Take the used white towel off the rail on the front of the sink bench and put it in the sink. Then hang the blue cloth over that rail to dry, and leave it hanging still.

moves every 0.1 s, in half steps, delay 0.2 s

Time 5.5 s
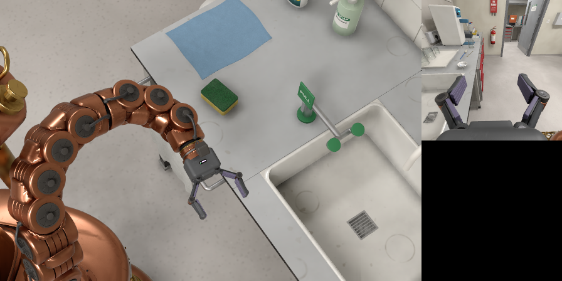C565 R506841369549513414413494450096e425809406

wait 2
R502500502500498500500
R507502507500494500500
R510506514500490502500e499494496
R513510520500486502500e501492494
R518514529499482504500e499492494
R521518535501478504500e497492492
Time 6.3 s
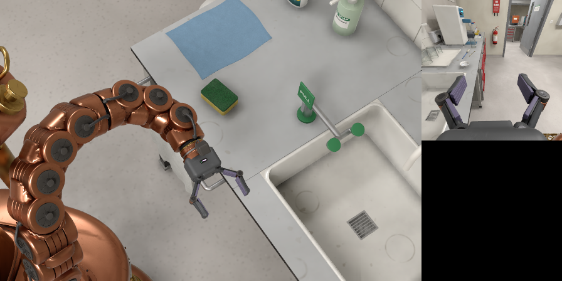C565 R507841371552513415415493447096e424809406

R520526543501474506500e497492492
R519534553501470508500e497494492
R517544565501466510500e497496492
R511552574500462512500e497498492
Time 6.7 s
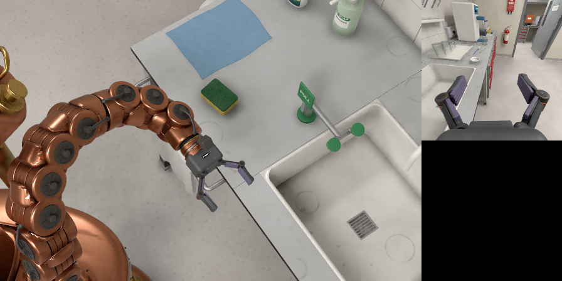C565 R511845378564514424425491435096e424807405

R504562585502458516500e495498491
R494574594503456519500e497502492
R481584600503454521500e497504492
R466592608505452523500e497506493
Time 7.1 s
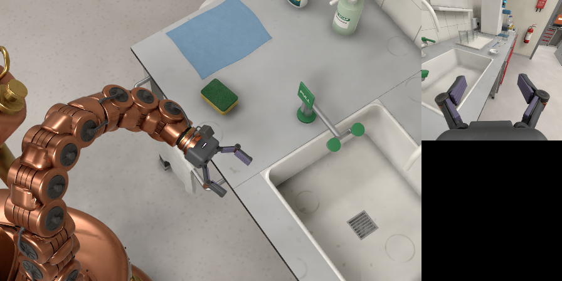C565 R514856394580520444446485417096e424807404

R450596610504452527500e497508495
R436602610504450529500e497512493
R429598603506448527500e500512486
R422592592510448528500e503508478
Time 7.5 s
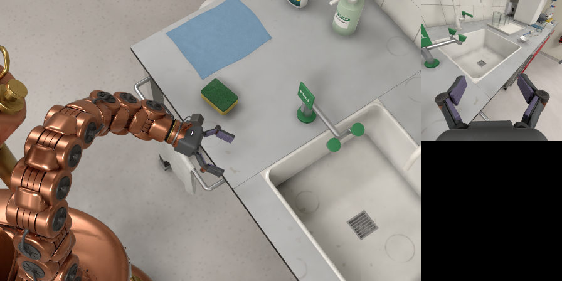C565 R507875417590534474479480404096e423810404

R412588580510450530500e505508477
R403582569510452532500e505508479
R397576556508458531500e505508479
R397568542506464531500e505508480
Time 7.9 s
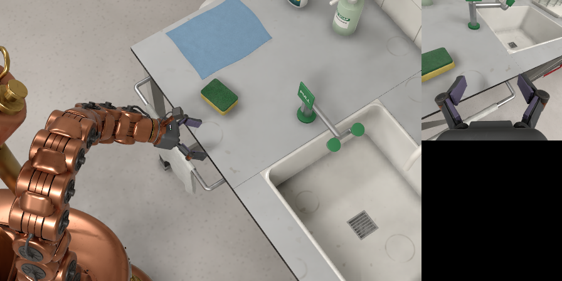C565 R489896437585551509519485403096e422813402

R404554533504468527500e504506484
R416544520503474525500e504504486
R435532513501480518500e503504490
R459518506500488512500e503502492
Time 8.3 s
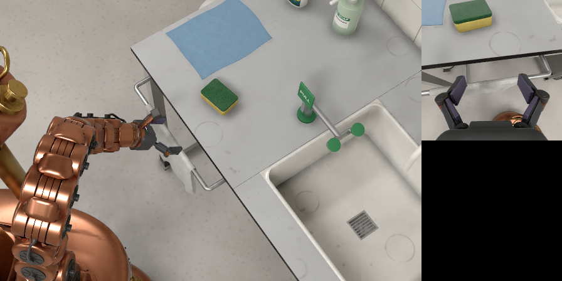C565 R468910447568566532547495412096e422815399

R479508503499494508500
hold
hold
hold
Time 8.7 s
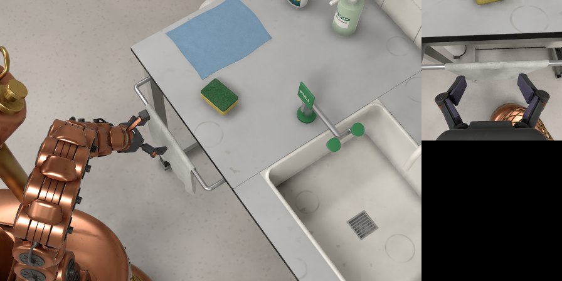C565 R457915449558572538555499417096e422816398

hold
R502500498502500500462
R504502501
R506504503
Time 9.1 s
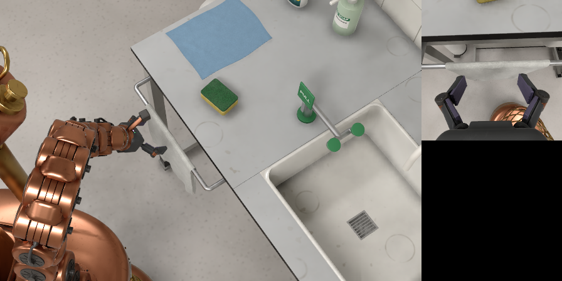C565 R457915449558572538556500417096e422816398

R507506505
R509506505
R509506505
R507504505
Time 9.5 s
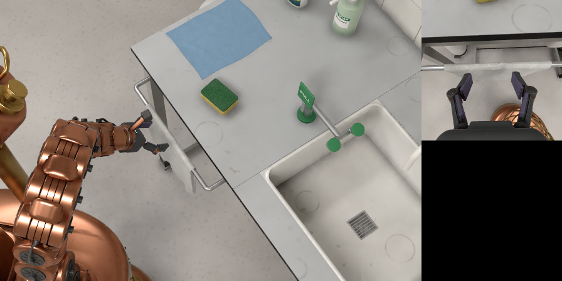C565 R459916449558572539556500417072e423817399

R507504505
R509504505
R509504505
R507506505
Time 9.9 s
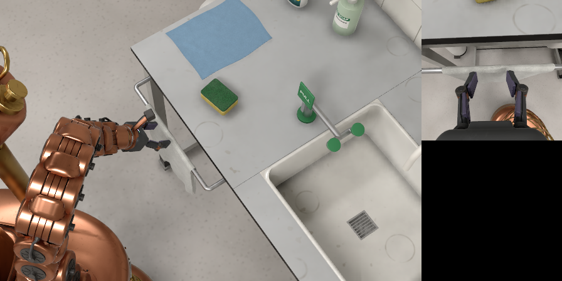C565 R460918451558572539556500417058e424818400

R507506505
R508506503
R508508503
R508510503
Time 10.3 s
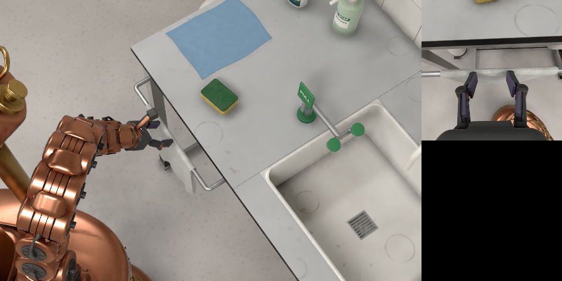C565 R462919452558572539556500417058e426819402

R506510503
R506508503
R500500500
hold
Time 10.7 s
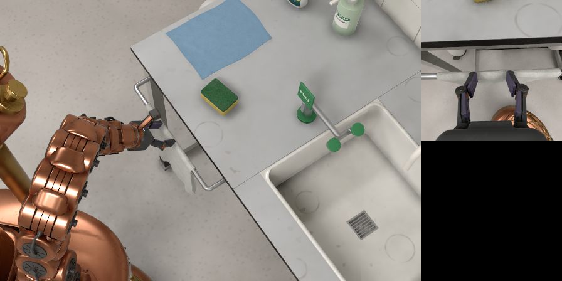C565 R463920453558572539556500417058e427820403

hold
hold
hold
hold
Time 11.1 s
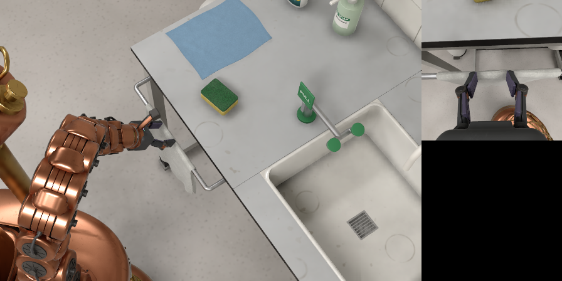C565 R463920453558572539556500417058e427820403

hold
R500500500500500500490
R502502500
R504504501500500500490
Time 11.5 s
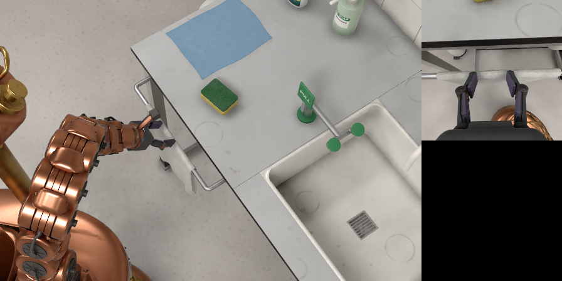C565 R463920453558572539556500417058e427820403

R506506501500500500490
R508506501500500500490
R508506501500500500490
R508506501500500500490
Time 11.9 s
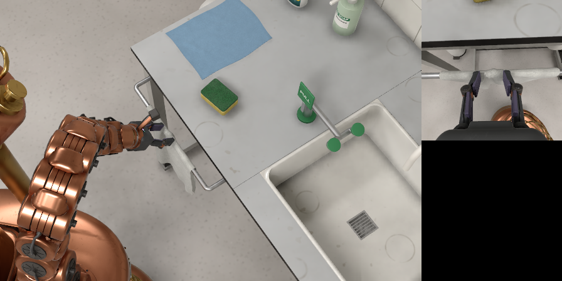C565 R463920452558572539555500417042e426820403

R506506501500500500490
R506506501500500500490
R508506501500500500490
R508504501500500500490
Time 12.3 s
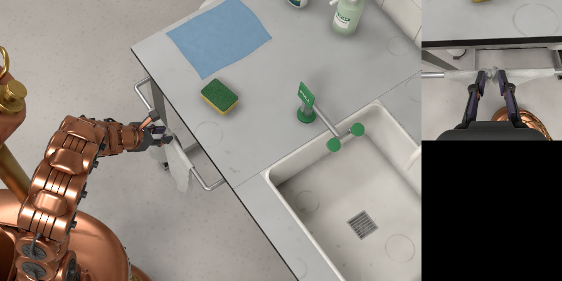C565 R463920451558572539556500417025e427820402

R508504501500500502490
R506504501500500500493
R506504503500500500495
hold
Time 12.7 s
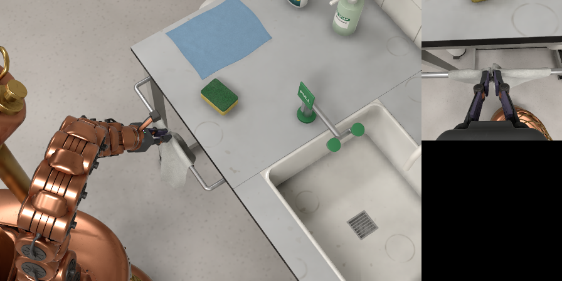C565 R464920451558572539556500417007e427820402

hold
hold
hold
R500498500
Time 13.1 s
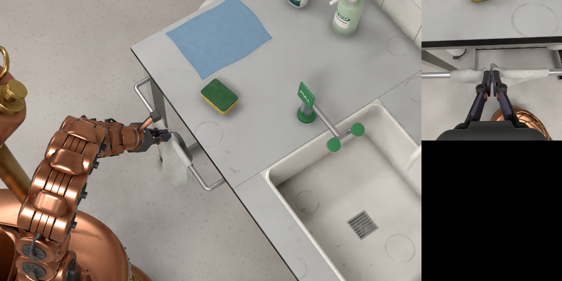C565 R464920451558572539556500417003e427820402

R500482500
R502464500
R500446498
R497436495502500498500e473456464
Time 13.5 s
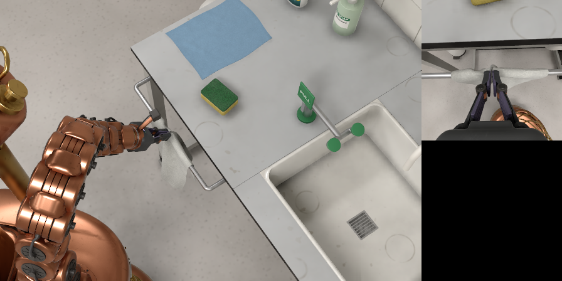C565 R464918451558572539556500417003e426819401

R501420494503500496500e479452452
R503410494503500496500e488450444
R505396497505500495500e499450435
R507392495505502493500e512454431
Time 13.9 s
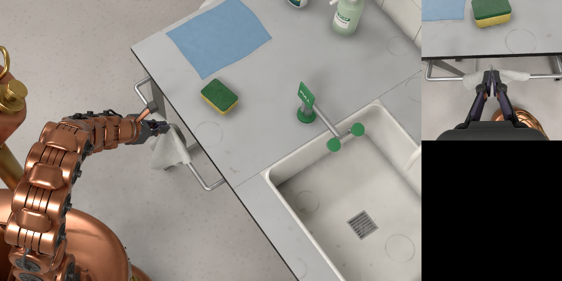C565 R464903450559571540556500417003e420810394

R509390493503502492500
R512390490503502494500
R514392486503502494500e520468434
R519392479503504492500e519472436
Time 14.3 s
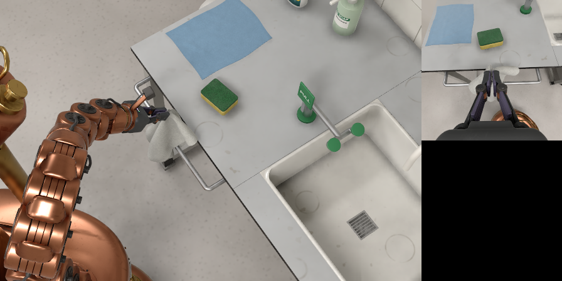C565 R465879449562567541555500417003e422799379

R522394475503504494500e517474440
R524396471503504494500e514476443
R529402468503506494500e511478449
R529408468503506494500e511480455
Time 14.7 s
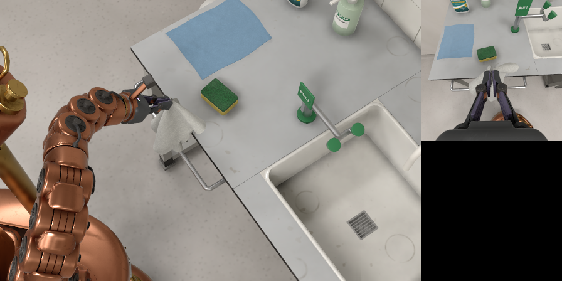C565 R469856444564564542554501416003e427793364

R522428471501506496500e507486467
R517450482e503490480
R509474491e499494494
Re496496499
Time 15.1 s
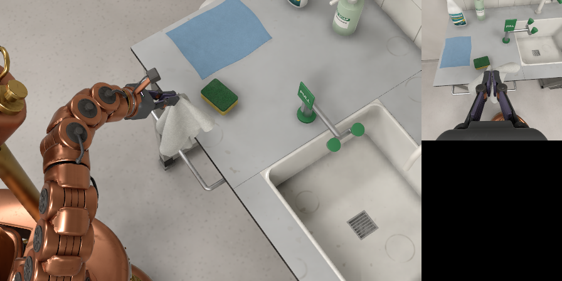C565 R474839438566563541552501414003e430789354

hold
R502500500500502498500
hold
R500500500
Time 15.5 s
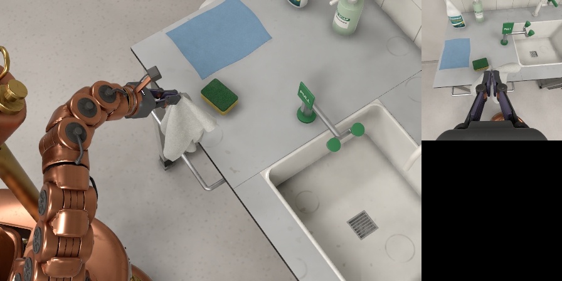C565 R475837437567562540551500414003e430788353

hold
hold
hold
hold
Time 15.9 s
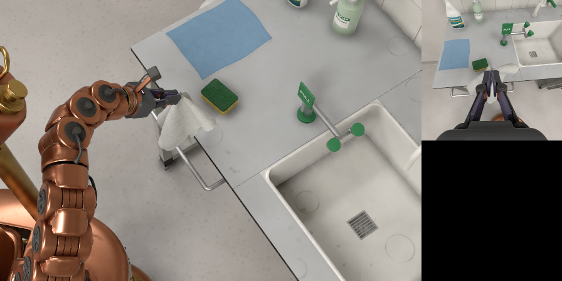C565 R475837437568562540551500414003e430788353

hold
hold
hold
R500500500
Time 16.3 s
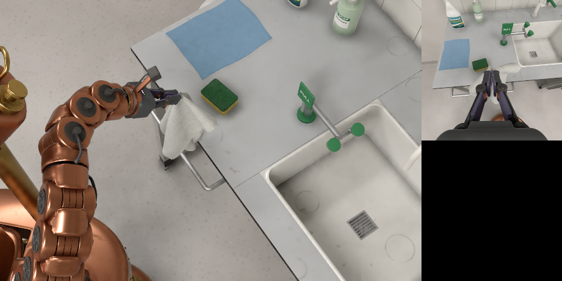C565 R475837437568562540551500414003e430788353

hold
hold
hold
hold
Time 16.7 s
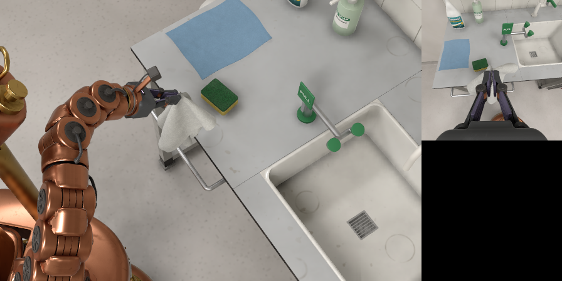C565 R475837437568562540551500414003e430788353

hold
hold
hold
hold
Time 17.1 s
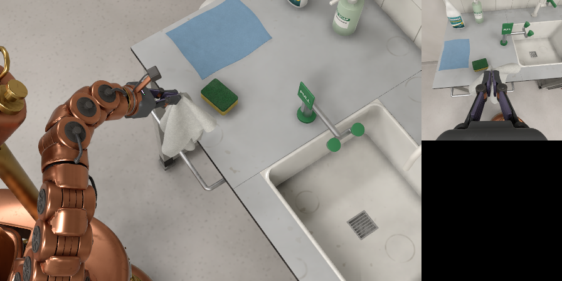C565 R475837437568562540551500414003e430788353

hold
hold
hold
hold
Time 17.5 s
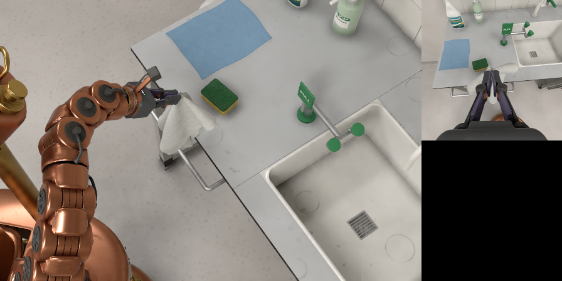C565 R475837437568562540551500414003e430788353

hold
hold
hold
hold
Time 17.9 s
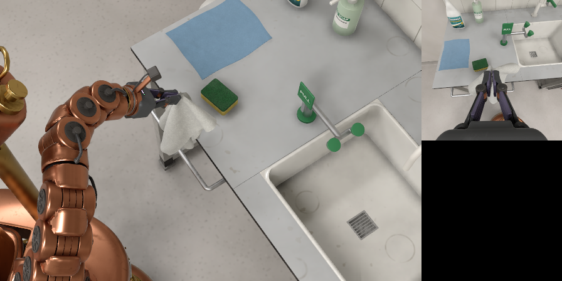C565 R475837437568562540551500414003e430788353

hold
hold
hold
hold
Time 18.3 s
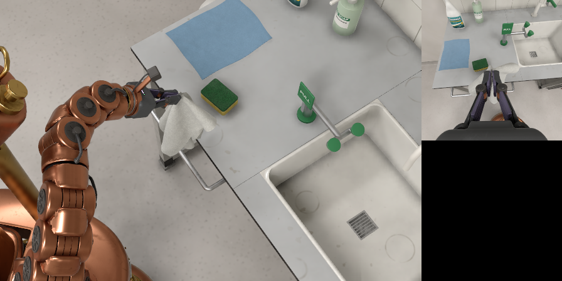C565 R475837437568562540551500414003e430788353

hold
hold
hold
hold
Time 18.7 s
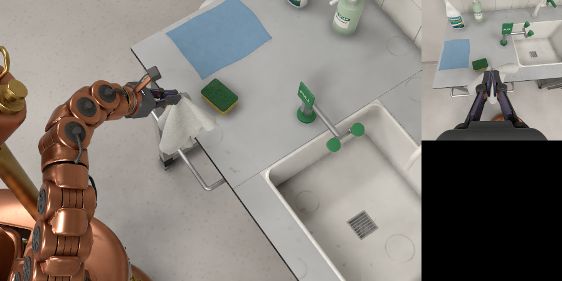C565 R475837437568562540551500414003e430788353

hold
hold
R514500486502502500500
R531498468502504500500
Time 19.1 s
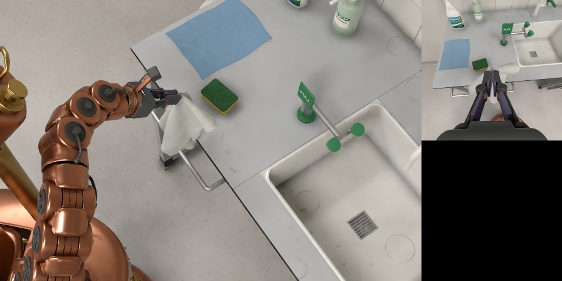C565 R475837437568562540551500414003e430788353

R552498447500508498500e524510459
R566498433500510498500e529514450
R574496424500512500500e528516443
R576494420500512500500e524514445
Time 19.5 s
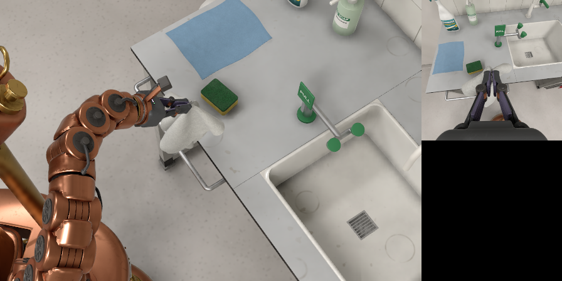C565 R483837429570561537547500412003e433789348

R578498420500512498500e524518447
R578498420500512498500e523518451
R578498422500514498500e522518457
R580496425500514498500e522516463
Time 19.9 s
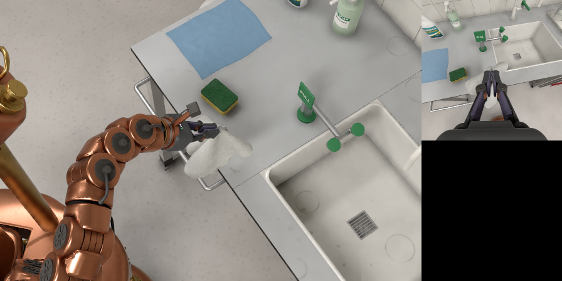C565 R500837412573560532540501408003e439793336

R583498429500512498500e523516469
R587500432500512498500e526516475
R588500438498512498500e531516484
R591500442500512498500
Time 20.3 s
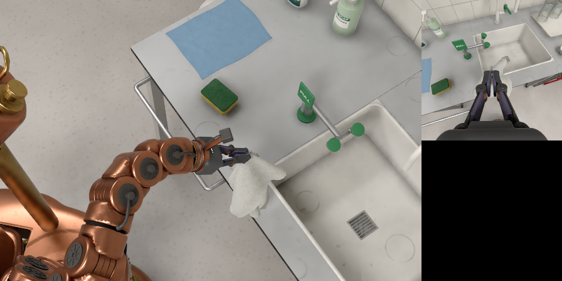C565 R518836397576560525531501405003e444797327

R596500449500510498500
R597498455501510496500
R602500466501510496500e548514519
R604502479501508496500e554516530
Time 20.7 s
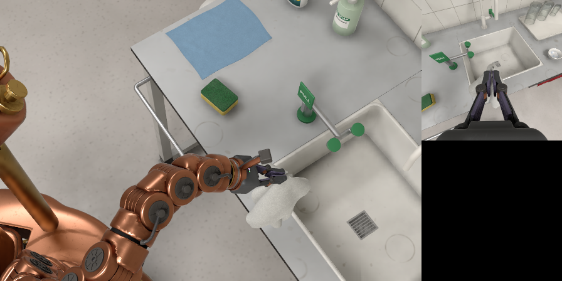C565 R538837385578560519524501403003e452800325

R606504495501508496500e558516549
R604504507
R593506513499506494500
R583508516
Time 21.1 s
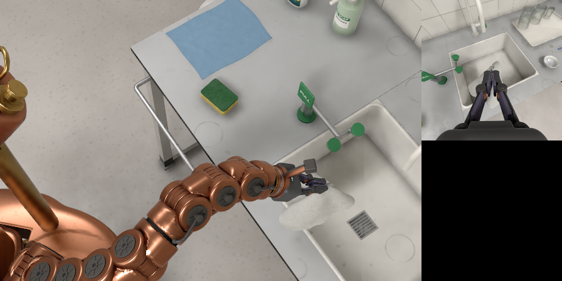C565 R561838381579560515518501402003e464803331

R572512518501504494500
R562522515501504496500
R554534516
R550540515498502500500
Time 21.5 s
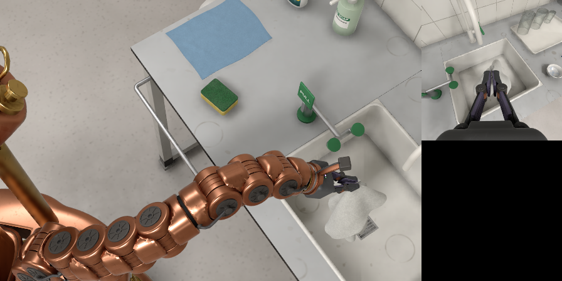C565 R578841383579560514516501401003e474807346

R546556517498502500500
R542578518498502502500e539538538
R530600516499502504500e541534512
R516612512499500508500e534536501
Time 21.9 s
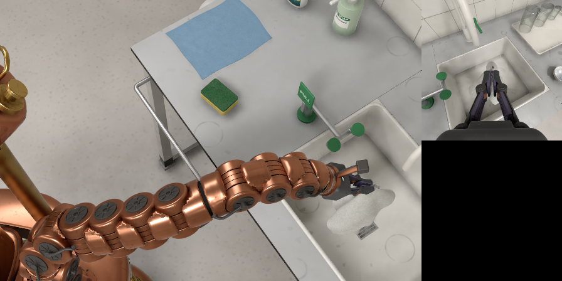C565 R588852385578561512515501401003e481815358

R506610511501498508500e529538496
R505608511501500508500e526540502
R505610511501500508500
R504612513501498508500
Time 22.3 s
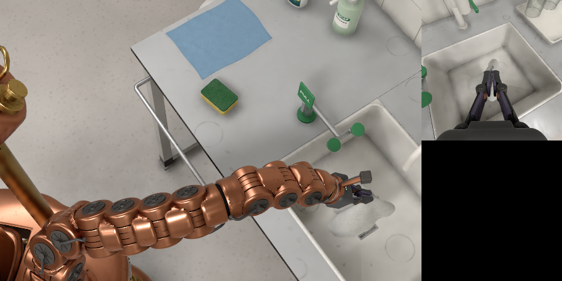C565 R592875387575566510514500401003e488823360

R505610509499498508500
R505608511499498508500
R504612513501498510500
R503610510501500510500e536548519
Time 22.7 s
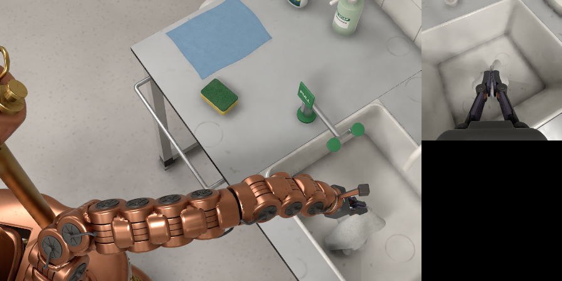C565 R594899388571570510514500401003e495833363

R503608510499500508500
R502602512501498508500
R503582510501498506500e530540514
R503556508
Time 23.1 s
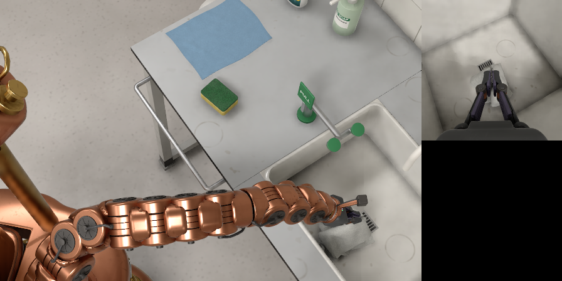C565 R595922389566575509514500401003e502844367

R499530508500498502500
hold
hold
hold
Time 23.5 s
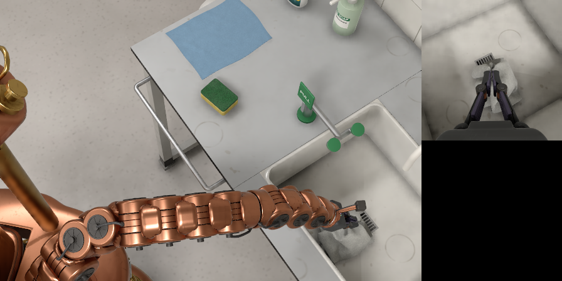C565 R595933390564577509514500401003e507851370

hold
hold
R500500502
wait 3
R500500500500500500540
R500500500500500500540
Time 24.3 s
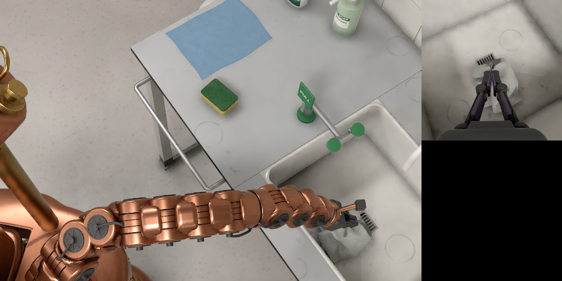C565 R595932391564577509514500401003e507851370

R500500500500500500540
R500498500500500500538
hold
hold
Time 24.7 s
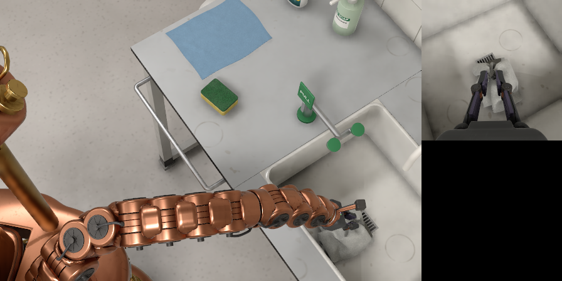C565 R595932391564577509515500401021e507851370

hold
hold
hold
hold
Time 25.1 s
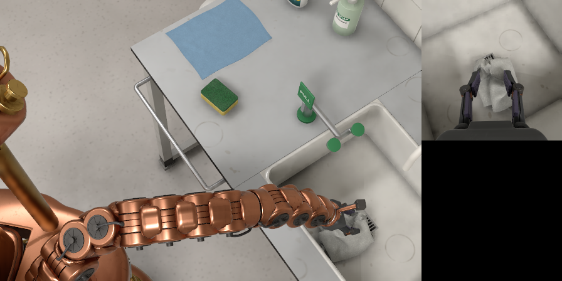C565 R595932391564577509515500401047e507851370

hold
hold
R500500498
hold
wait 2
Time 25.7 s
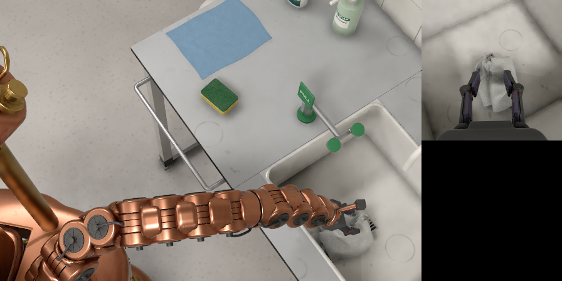C565 R595932391564577509515500401047e507851370

R489482494
R477464491502500498500
R462440486502498498500
R450428483500496498500
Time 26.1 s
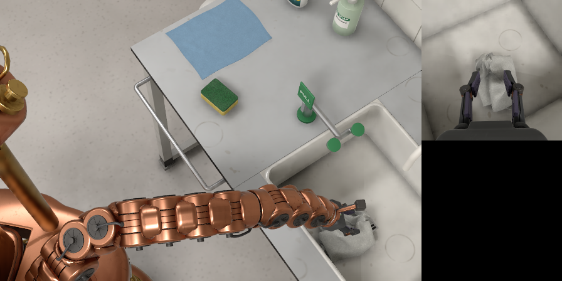C565 R595931390564577509514500401047e506850369

R445412476500494498500
R443414478500494498500e450424438
R441414475500494500500e446430440
R440412479500494500500
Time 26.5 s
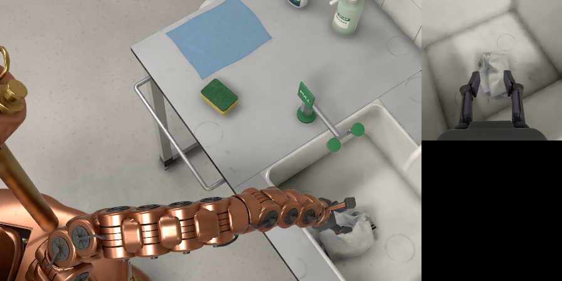C565 R586916387566574512517500401047e498836359

R439412487502494500500
R436416495500494498500
R428424512500494500500
R425430528500492500500
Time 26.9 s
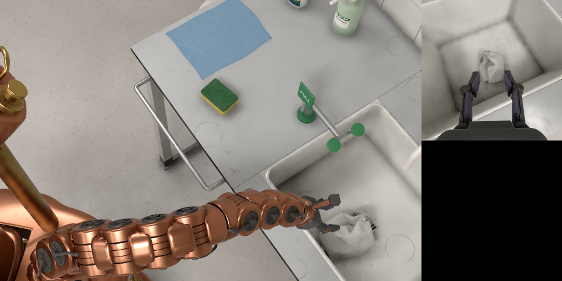C565 R573897383567573514520500402047e486820348

R422448547502490500500
R425460560502492498500e445466516
R427476572500492500500e453474534
R432486581500490500500e456476550
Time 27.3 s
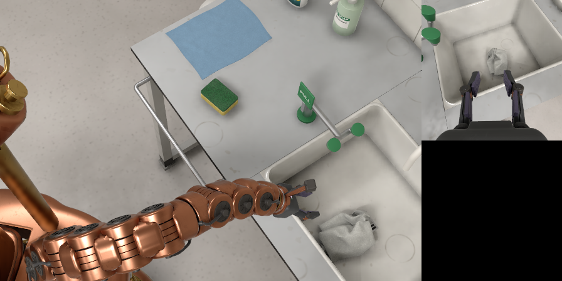C565 R557882388568571518525500403047e471807347

R435496588502490500500
R437502590502492500500
R437504590502492500500
R437506590500492500500
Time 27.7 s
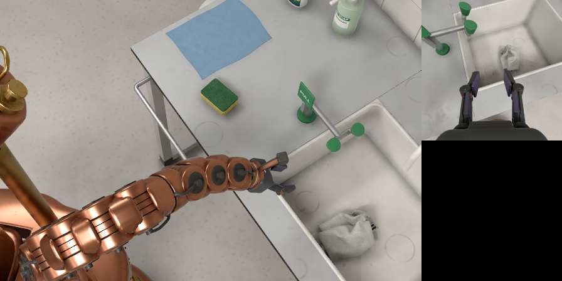C565 R542878404568570523531500405047e460802358

R437504590500490498500
R437502590502490498500
R439502588502492500500
R439502588502492500500
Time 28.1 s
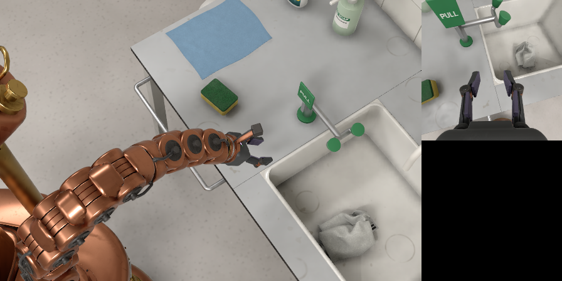C565 R528879423568569526536500407047e450800374

R439504588502492498500
R437502588500492498500
R437504588500492498500
R437502588502492498500
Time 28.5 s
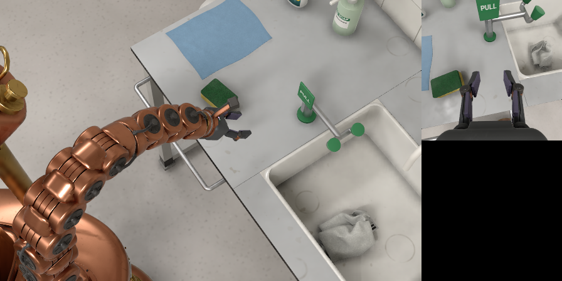C565 R515880442567568531541501409047e440801386

R439502588502492498500
R439502588502492498500
R439502588500492498500
R441506588500492498500
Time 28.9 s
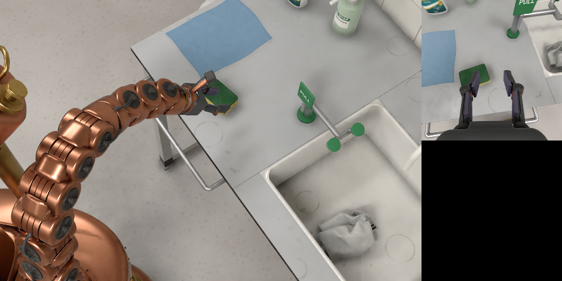C565 R501880461566567535546501411047e432803399

R444510591503492496500
R448514592503492496500
R452524592502492498500
R460530593502492498500
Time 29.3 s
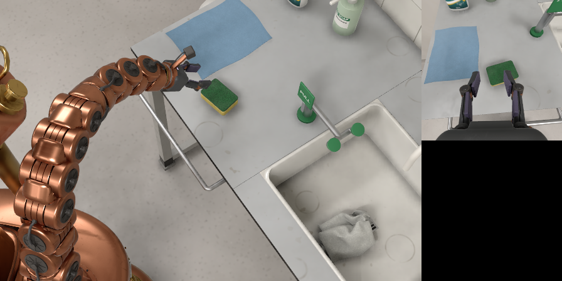C565 R489882480565566539551500414047e425807411

R470540595503494496500
R483548592503494496500
R496556582
R508560570
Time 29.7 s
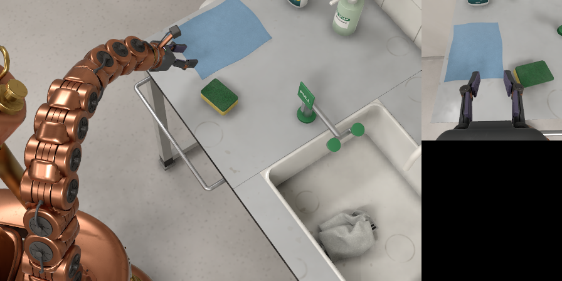C565 R480888500564565541555500416047e421816426

R513552550
R514536532
R510516516
R506506503502498498500
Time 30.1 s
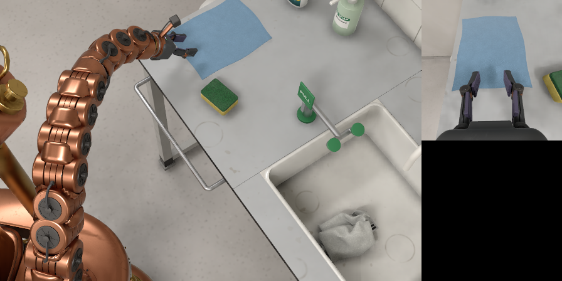C565 R480900516563565542556499417047e423830439

hold
R502500498
hold
R501504496
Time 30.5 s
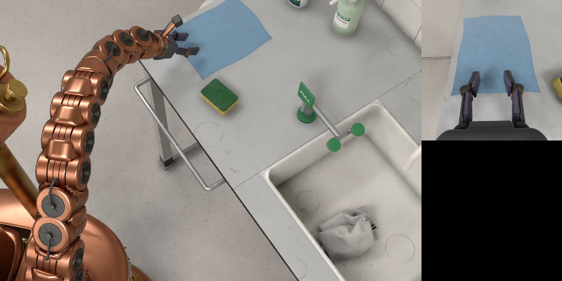C565 R481903518564564543556500417047e423833441

R501508494500498500500
R503510494
R505510495
R503510494500498502500
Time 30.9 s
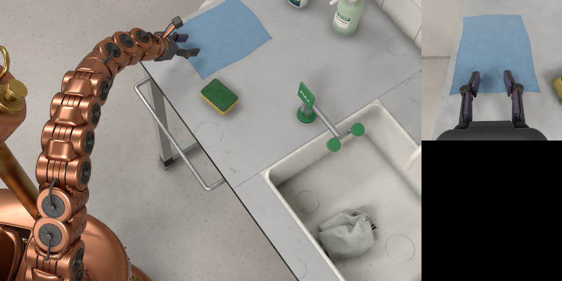C565 R481904517563564544557500418047e423833441

R503508496
R500506498
R500508502
R500508502
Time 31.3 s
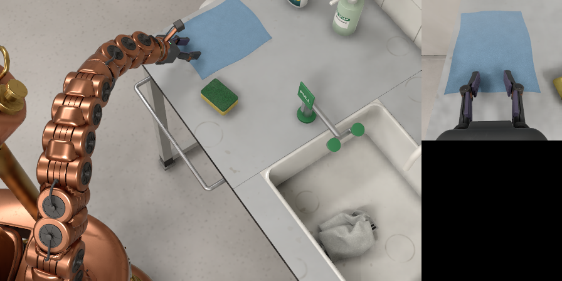C565 R482906516562564544558500418047e424834440

R500508500
R498508498
R500512500
R500500500
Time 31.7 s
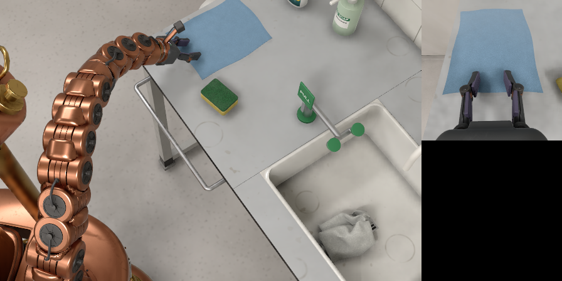C565 R482907516562564545558500418047e424835441

hold
hold
hold
hold
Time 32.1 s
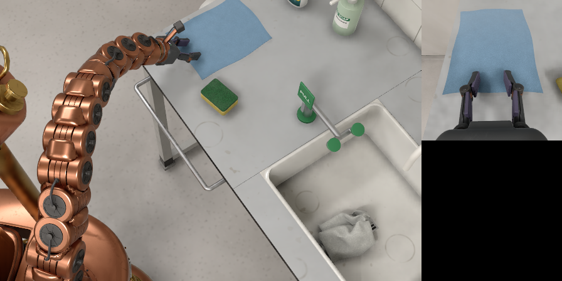C565 R482907516562564544558500418047e424835441

hold
R500500500500500500493
R498504498
R498506498500500500490
R498510498500500500490
R498510498500500500490
R500510498500500502490
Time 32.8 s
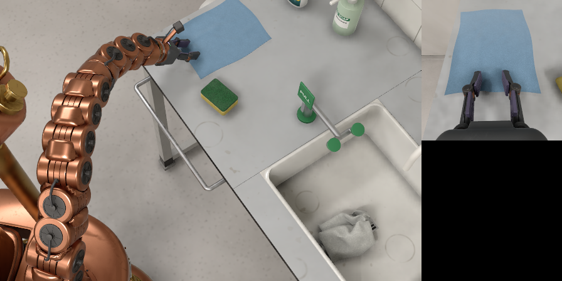C565 R482907516563564545558500418038e424835441

R500510498500500502490
R500508498500502502490
R498508498498502502490
R498508498498500502494
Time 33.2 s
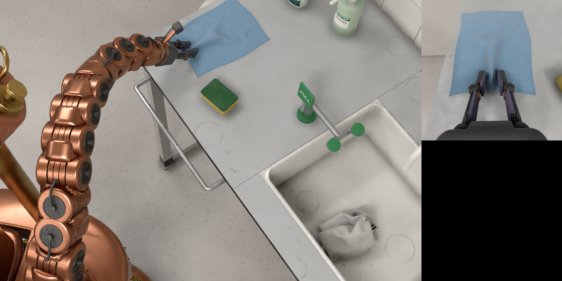C565 R481907516563563545558500419022e423835440

R498508498500500502494
hold
R500506498
hold
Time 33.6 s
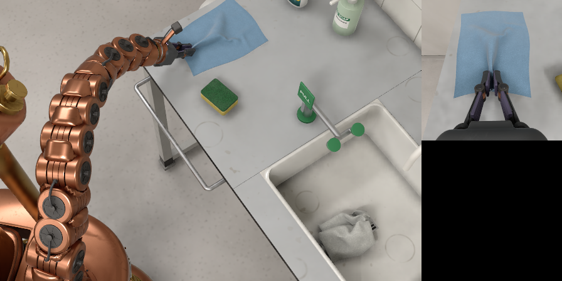C565 R481907516563564545558500418006e423834440

hold
R500506498500500502490
hold
hold
hold
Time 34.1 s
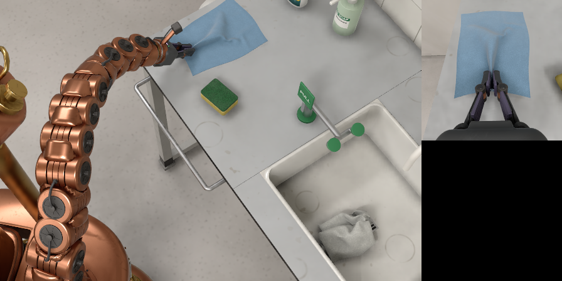C565 R480907516563564545558501418002e423834440

hold
R495484495
R489464490498500500500
R486440486498500500500
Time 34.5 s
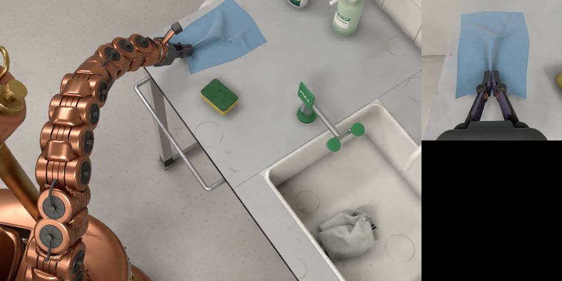C565 R480907516562564545558501419002e423834440

R482428483498498502500
R481416481498496502500
R483406475496492501500
R484398471496490501500
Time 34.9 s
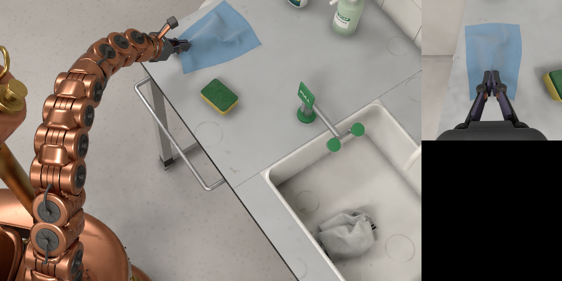C565 R477896513562564545559500419002e421826435

R486398470495488503500
R486396468497486504500
R485398462497486504500
R487404450495488503500
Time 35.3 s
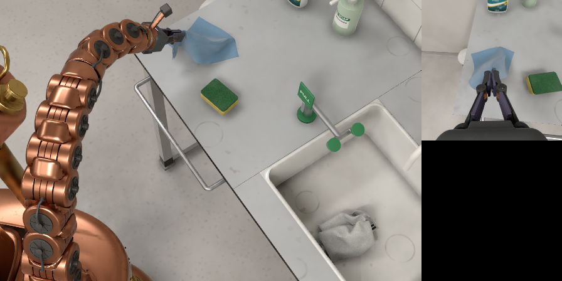C565 R474875508558566548565500424002e421811424

R489414436493488503500
R489434420495490505500
R492456402495494505500e519456400
R493480394493498505500e515466397
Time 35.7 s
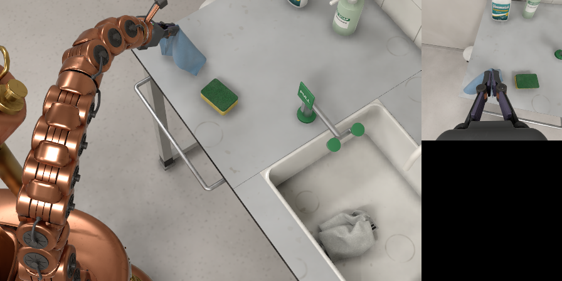C565 R471855497551568553572500431002e424798408

R492500390493500505500
R487518391
R481528392495500505500
R474538399
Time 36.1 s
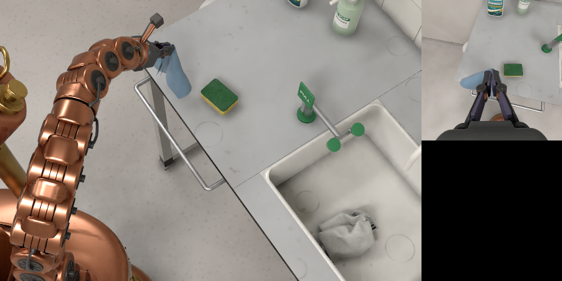C565 R469849476548570553574500433002e426790386

R472544403495500503500
R466548410
R468550417
R475540434
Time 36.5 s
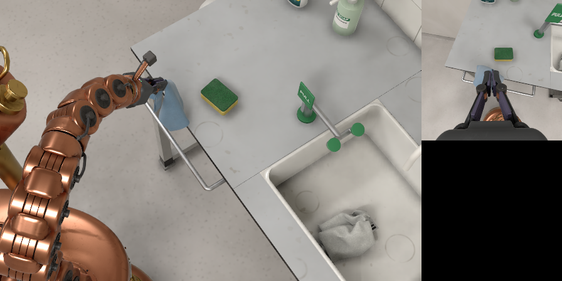C565 R464857454548571552574500433002e420788368

R485530453
R491514477
hold
hold
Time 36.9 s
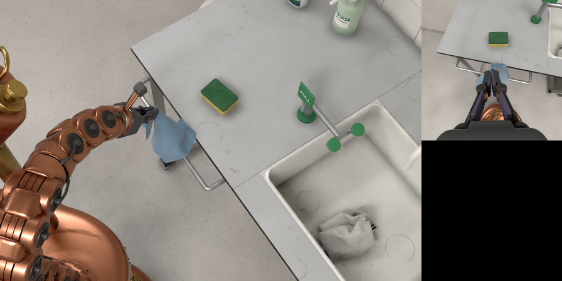C565 R459865440547572551574500433002e413789358

hold
hold
hold
hold
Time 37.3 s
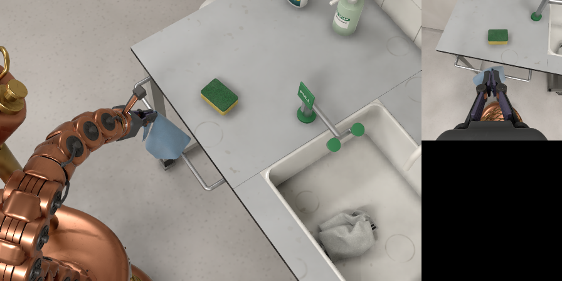C565 R459866439547572551574500433002e413789358

hold
hold
hold
hold
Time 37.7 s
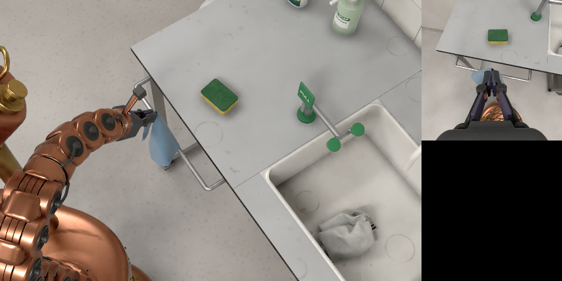C565 R459866439547572551574500433002e413789358

hold
hold
hold
hold
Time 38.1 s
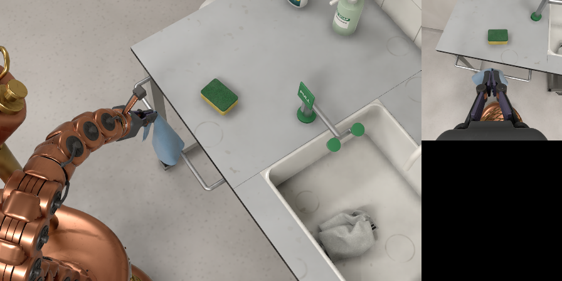C565 R459866439547572551574500433002e413789358

hold
hold
hold
hold
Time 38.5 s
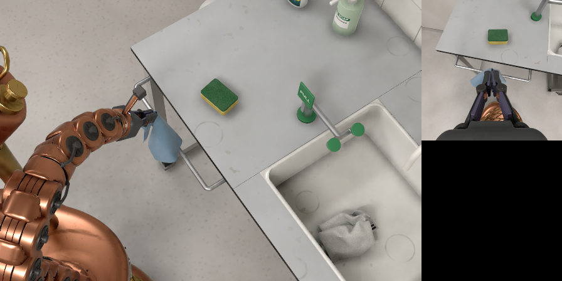C565 R459866439547572551574500433002e413789358

hold
hold
hold
hold
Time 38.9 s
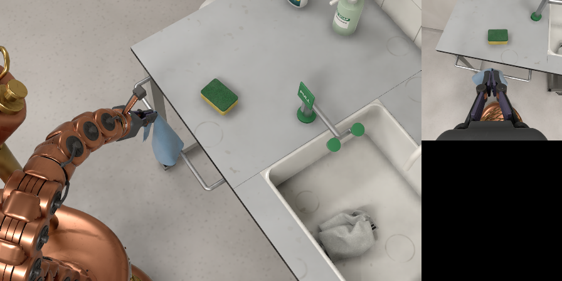C565 R459866439547572551574500433002e413789358

hold
hold
hold
hold
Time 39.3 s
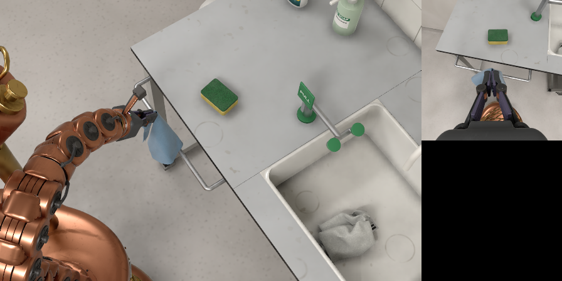C565 R459866439547572551574500433002e413789358

hold
hold
hold
hold
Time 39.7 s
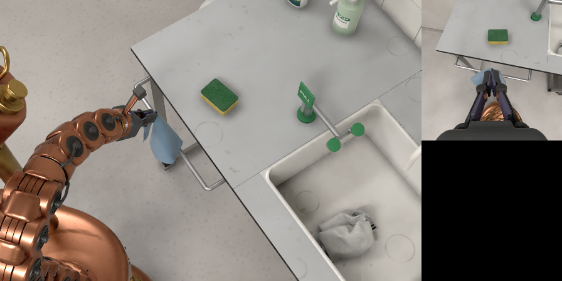C565 R459866439547572551574500433002e413789358

hold
hold
hold
hold
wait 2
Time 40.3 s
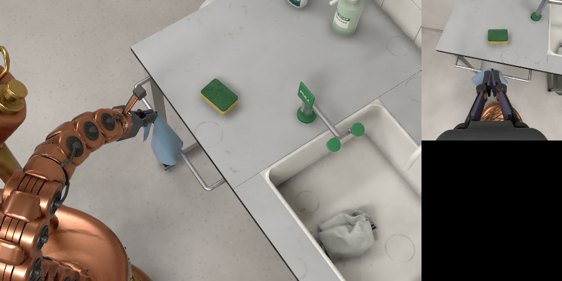C565 R459866439547572551574500433002e413789358

hold
hold
hold
hold
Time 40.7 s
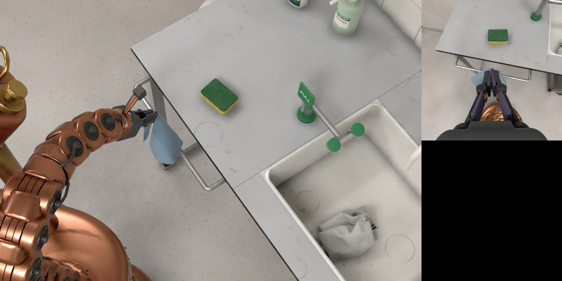C565 R459866439547572551574500433002e413789358

hold
hold
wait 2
R517500509
R536500517
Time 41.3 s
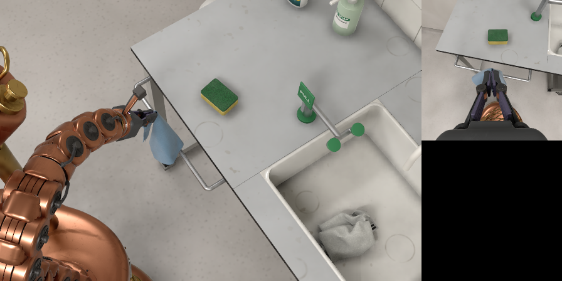C565 R459866439547572551574500433002e413789358

R557500528
R568498534
R575500537
R575504537
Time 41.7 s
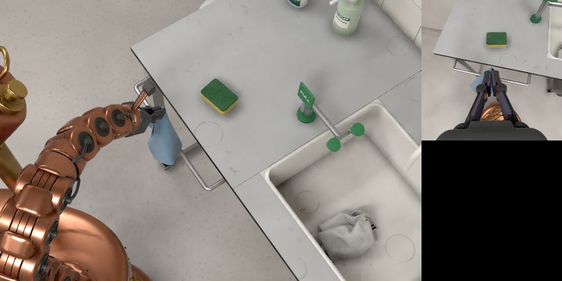C565 R465866443546573551574500433002e420790361

R570516532
R555538524502502498500
R527554510503504496500
R502572498500504498500
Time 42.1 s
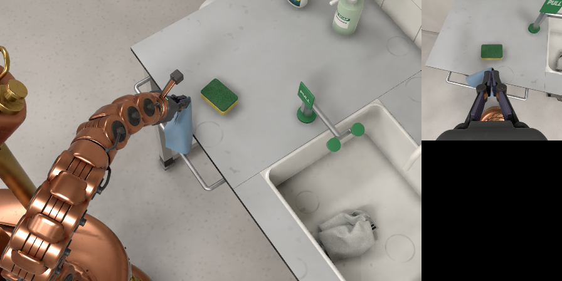C565 R481868451546573550574500433002e433793369

R488580488495504503500
R484578486490506511500
R480568485486506516500
R476560484483506518500
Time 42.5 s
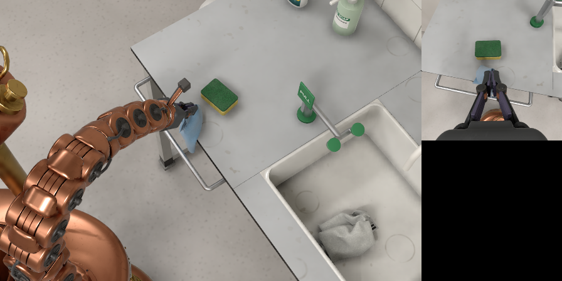C565 R484882451548573549572499430002e430798380

R467550479483508520500
R454544469481508519500
R441534461483508520500
R433530458483510520500
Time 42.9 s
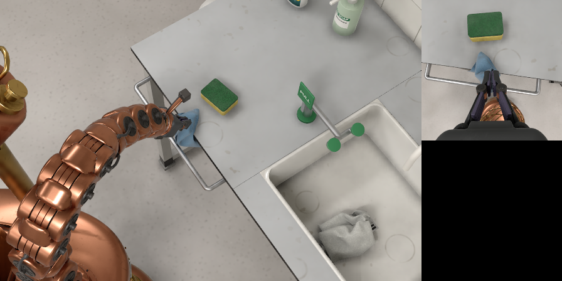C565 R478895448540583538568500427002e435801383

R437536459486510516500
R443548461488510512500
R454558469493510509500
R467564477495510505500
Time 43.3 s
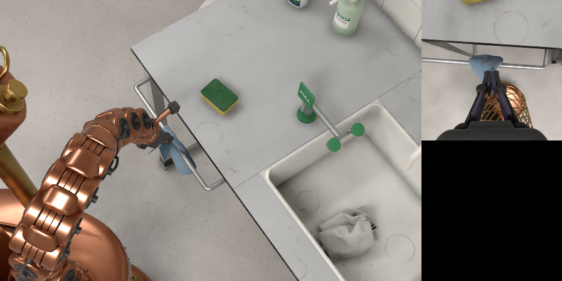C565 R465903439531591526563500422002e434802382

R478570485498508502500
R487574490500506500500
R500572498502504500500
R510568503
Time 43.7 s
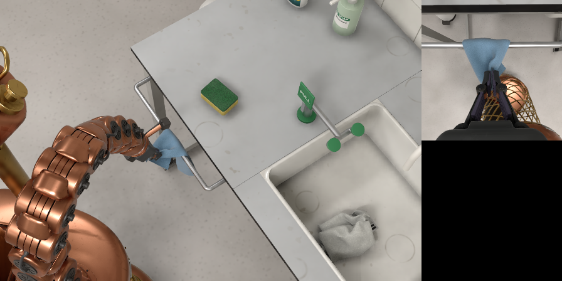C565 R458916434530593520557499418002e428807390

R511556506502502500500
R509540505
R508522503
hold
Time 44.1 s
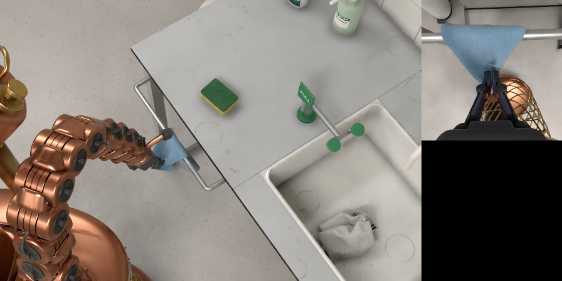C565 R459931435530593519556499417002e425817402

hold
hold
hold
hold
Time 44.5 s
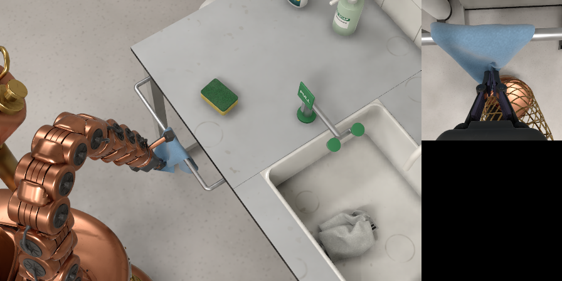C565 R460934435530593520555500417002e425820405

hold
hold
hold
hold
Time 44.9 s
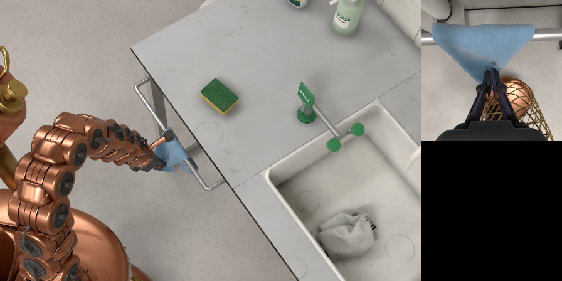C565 R460934435530593520555500417002e425820405

hold
hold
hold
R500500500500500500540
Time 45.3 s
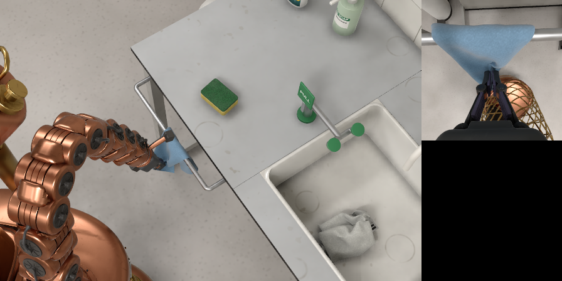C565 R460934435530593520555500417002e425820405

R500500500500500500540
R500500498500500500539
hold
hold
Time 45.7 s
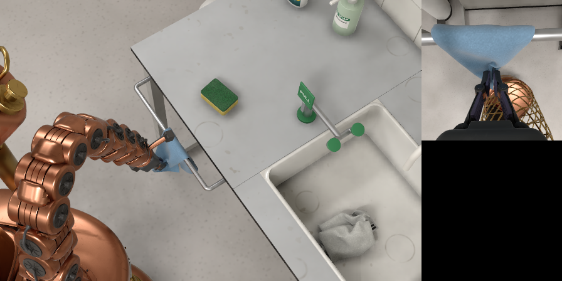C565 R460934435530593520555500417010e425820405

hold
hold
hold
R498498500
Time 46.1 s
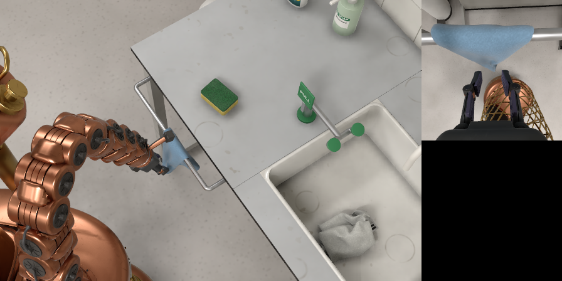C565 R460934435530593520555500417043e425820405

R492484497
R485468492500498500500
R478444483500496502500
R477424478498494502524
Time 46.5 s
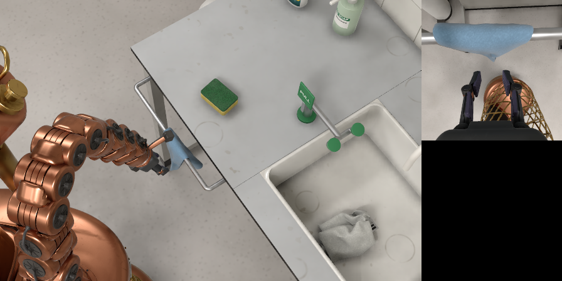C565 R459933435530593520555500417043e424818404

R485408480498492500500
R496406483498492500540
R508406485498492502539e531452412
R514410488498494502540e530460421
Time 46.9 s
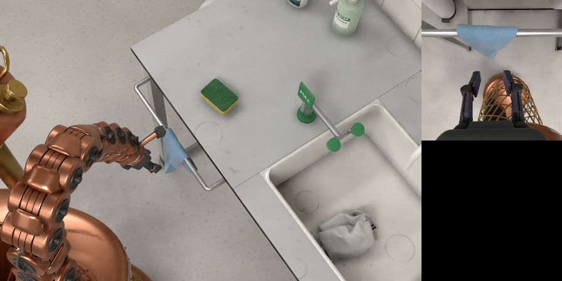C565 R455917431529593522559500419048e425807388

R513428492498496500500e525474441
R511450495498496500500e518484462
R505476497e509492481
R502492498
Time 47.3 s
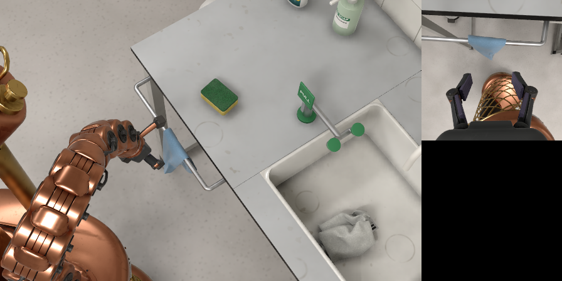C565 R457899428527593523563501422082e431799371

hold
hold
hold
hold
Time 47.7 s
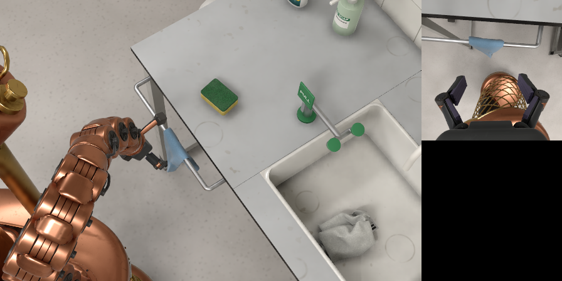C565 R457896428527594522564500423096e433798369

hold
hold
hold
hold
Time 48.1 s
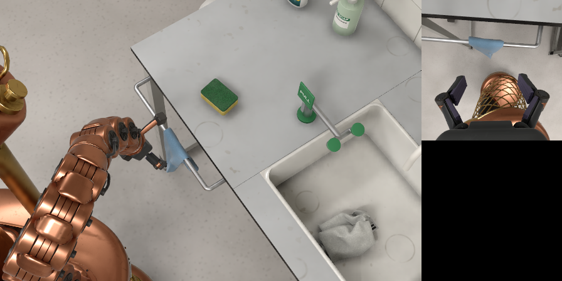C565 R457896428527594522564500423096e433798369

hold
hold
hold
hold
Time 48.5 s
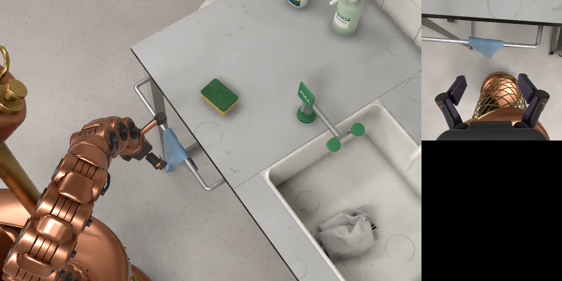C565 R457896428527594522564500423096e433798369

hold
hold
hold
hold
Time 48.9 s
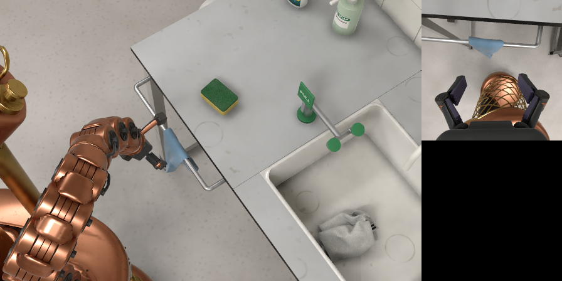C565 R457896428527594522564500423096e433798369

hold
hold
hold
hold
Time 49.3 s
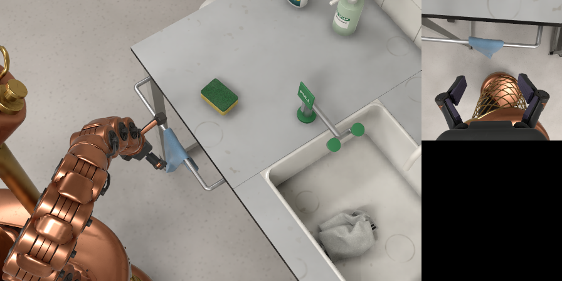C565 R457896428527594522564500423096e433798369

done
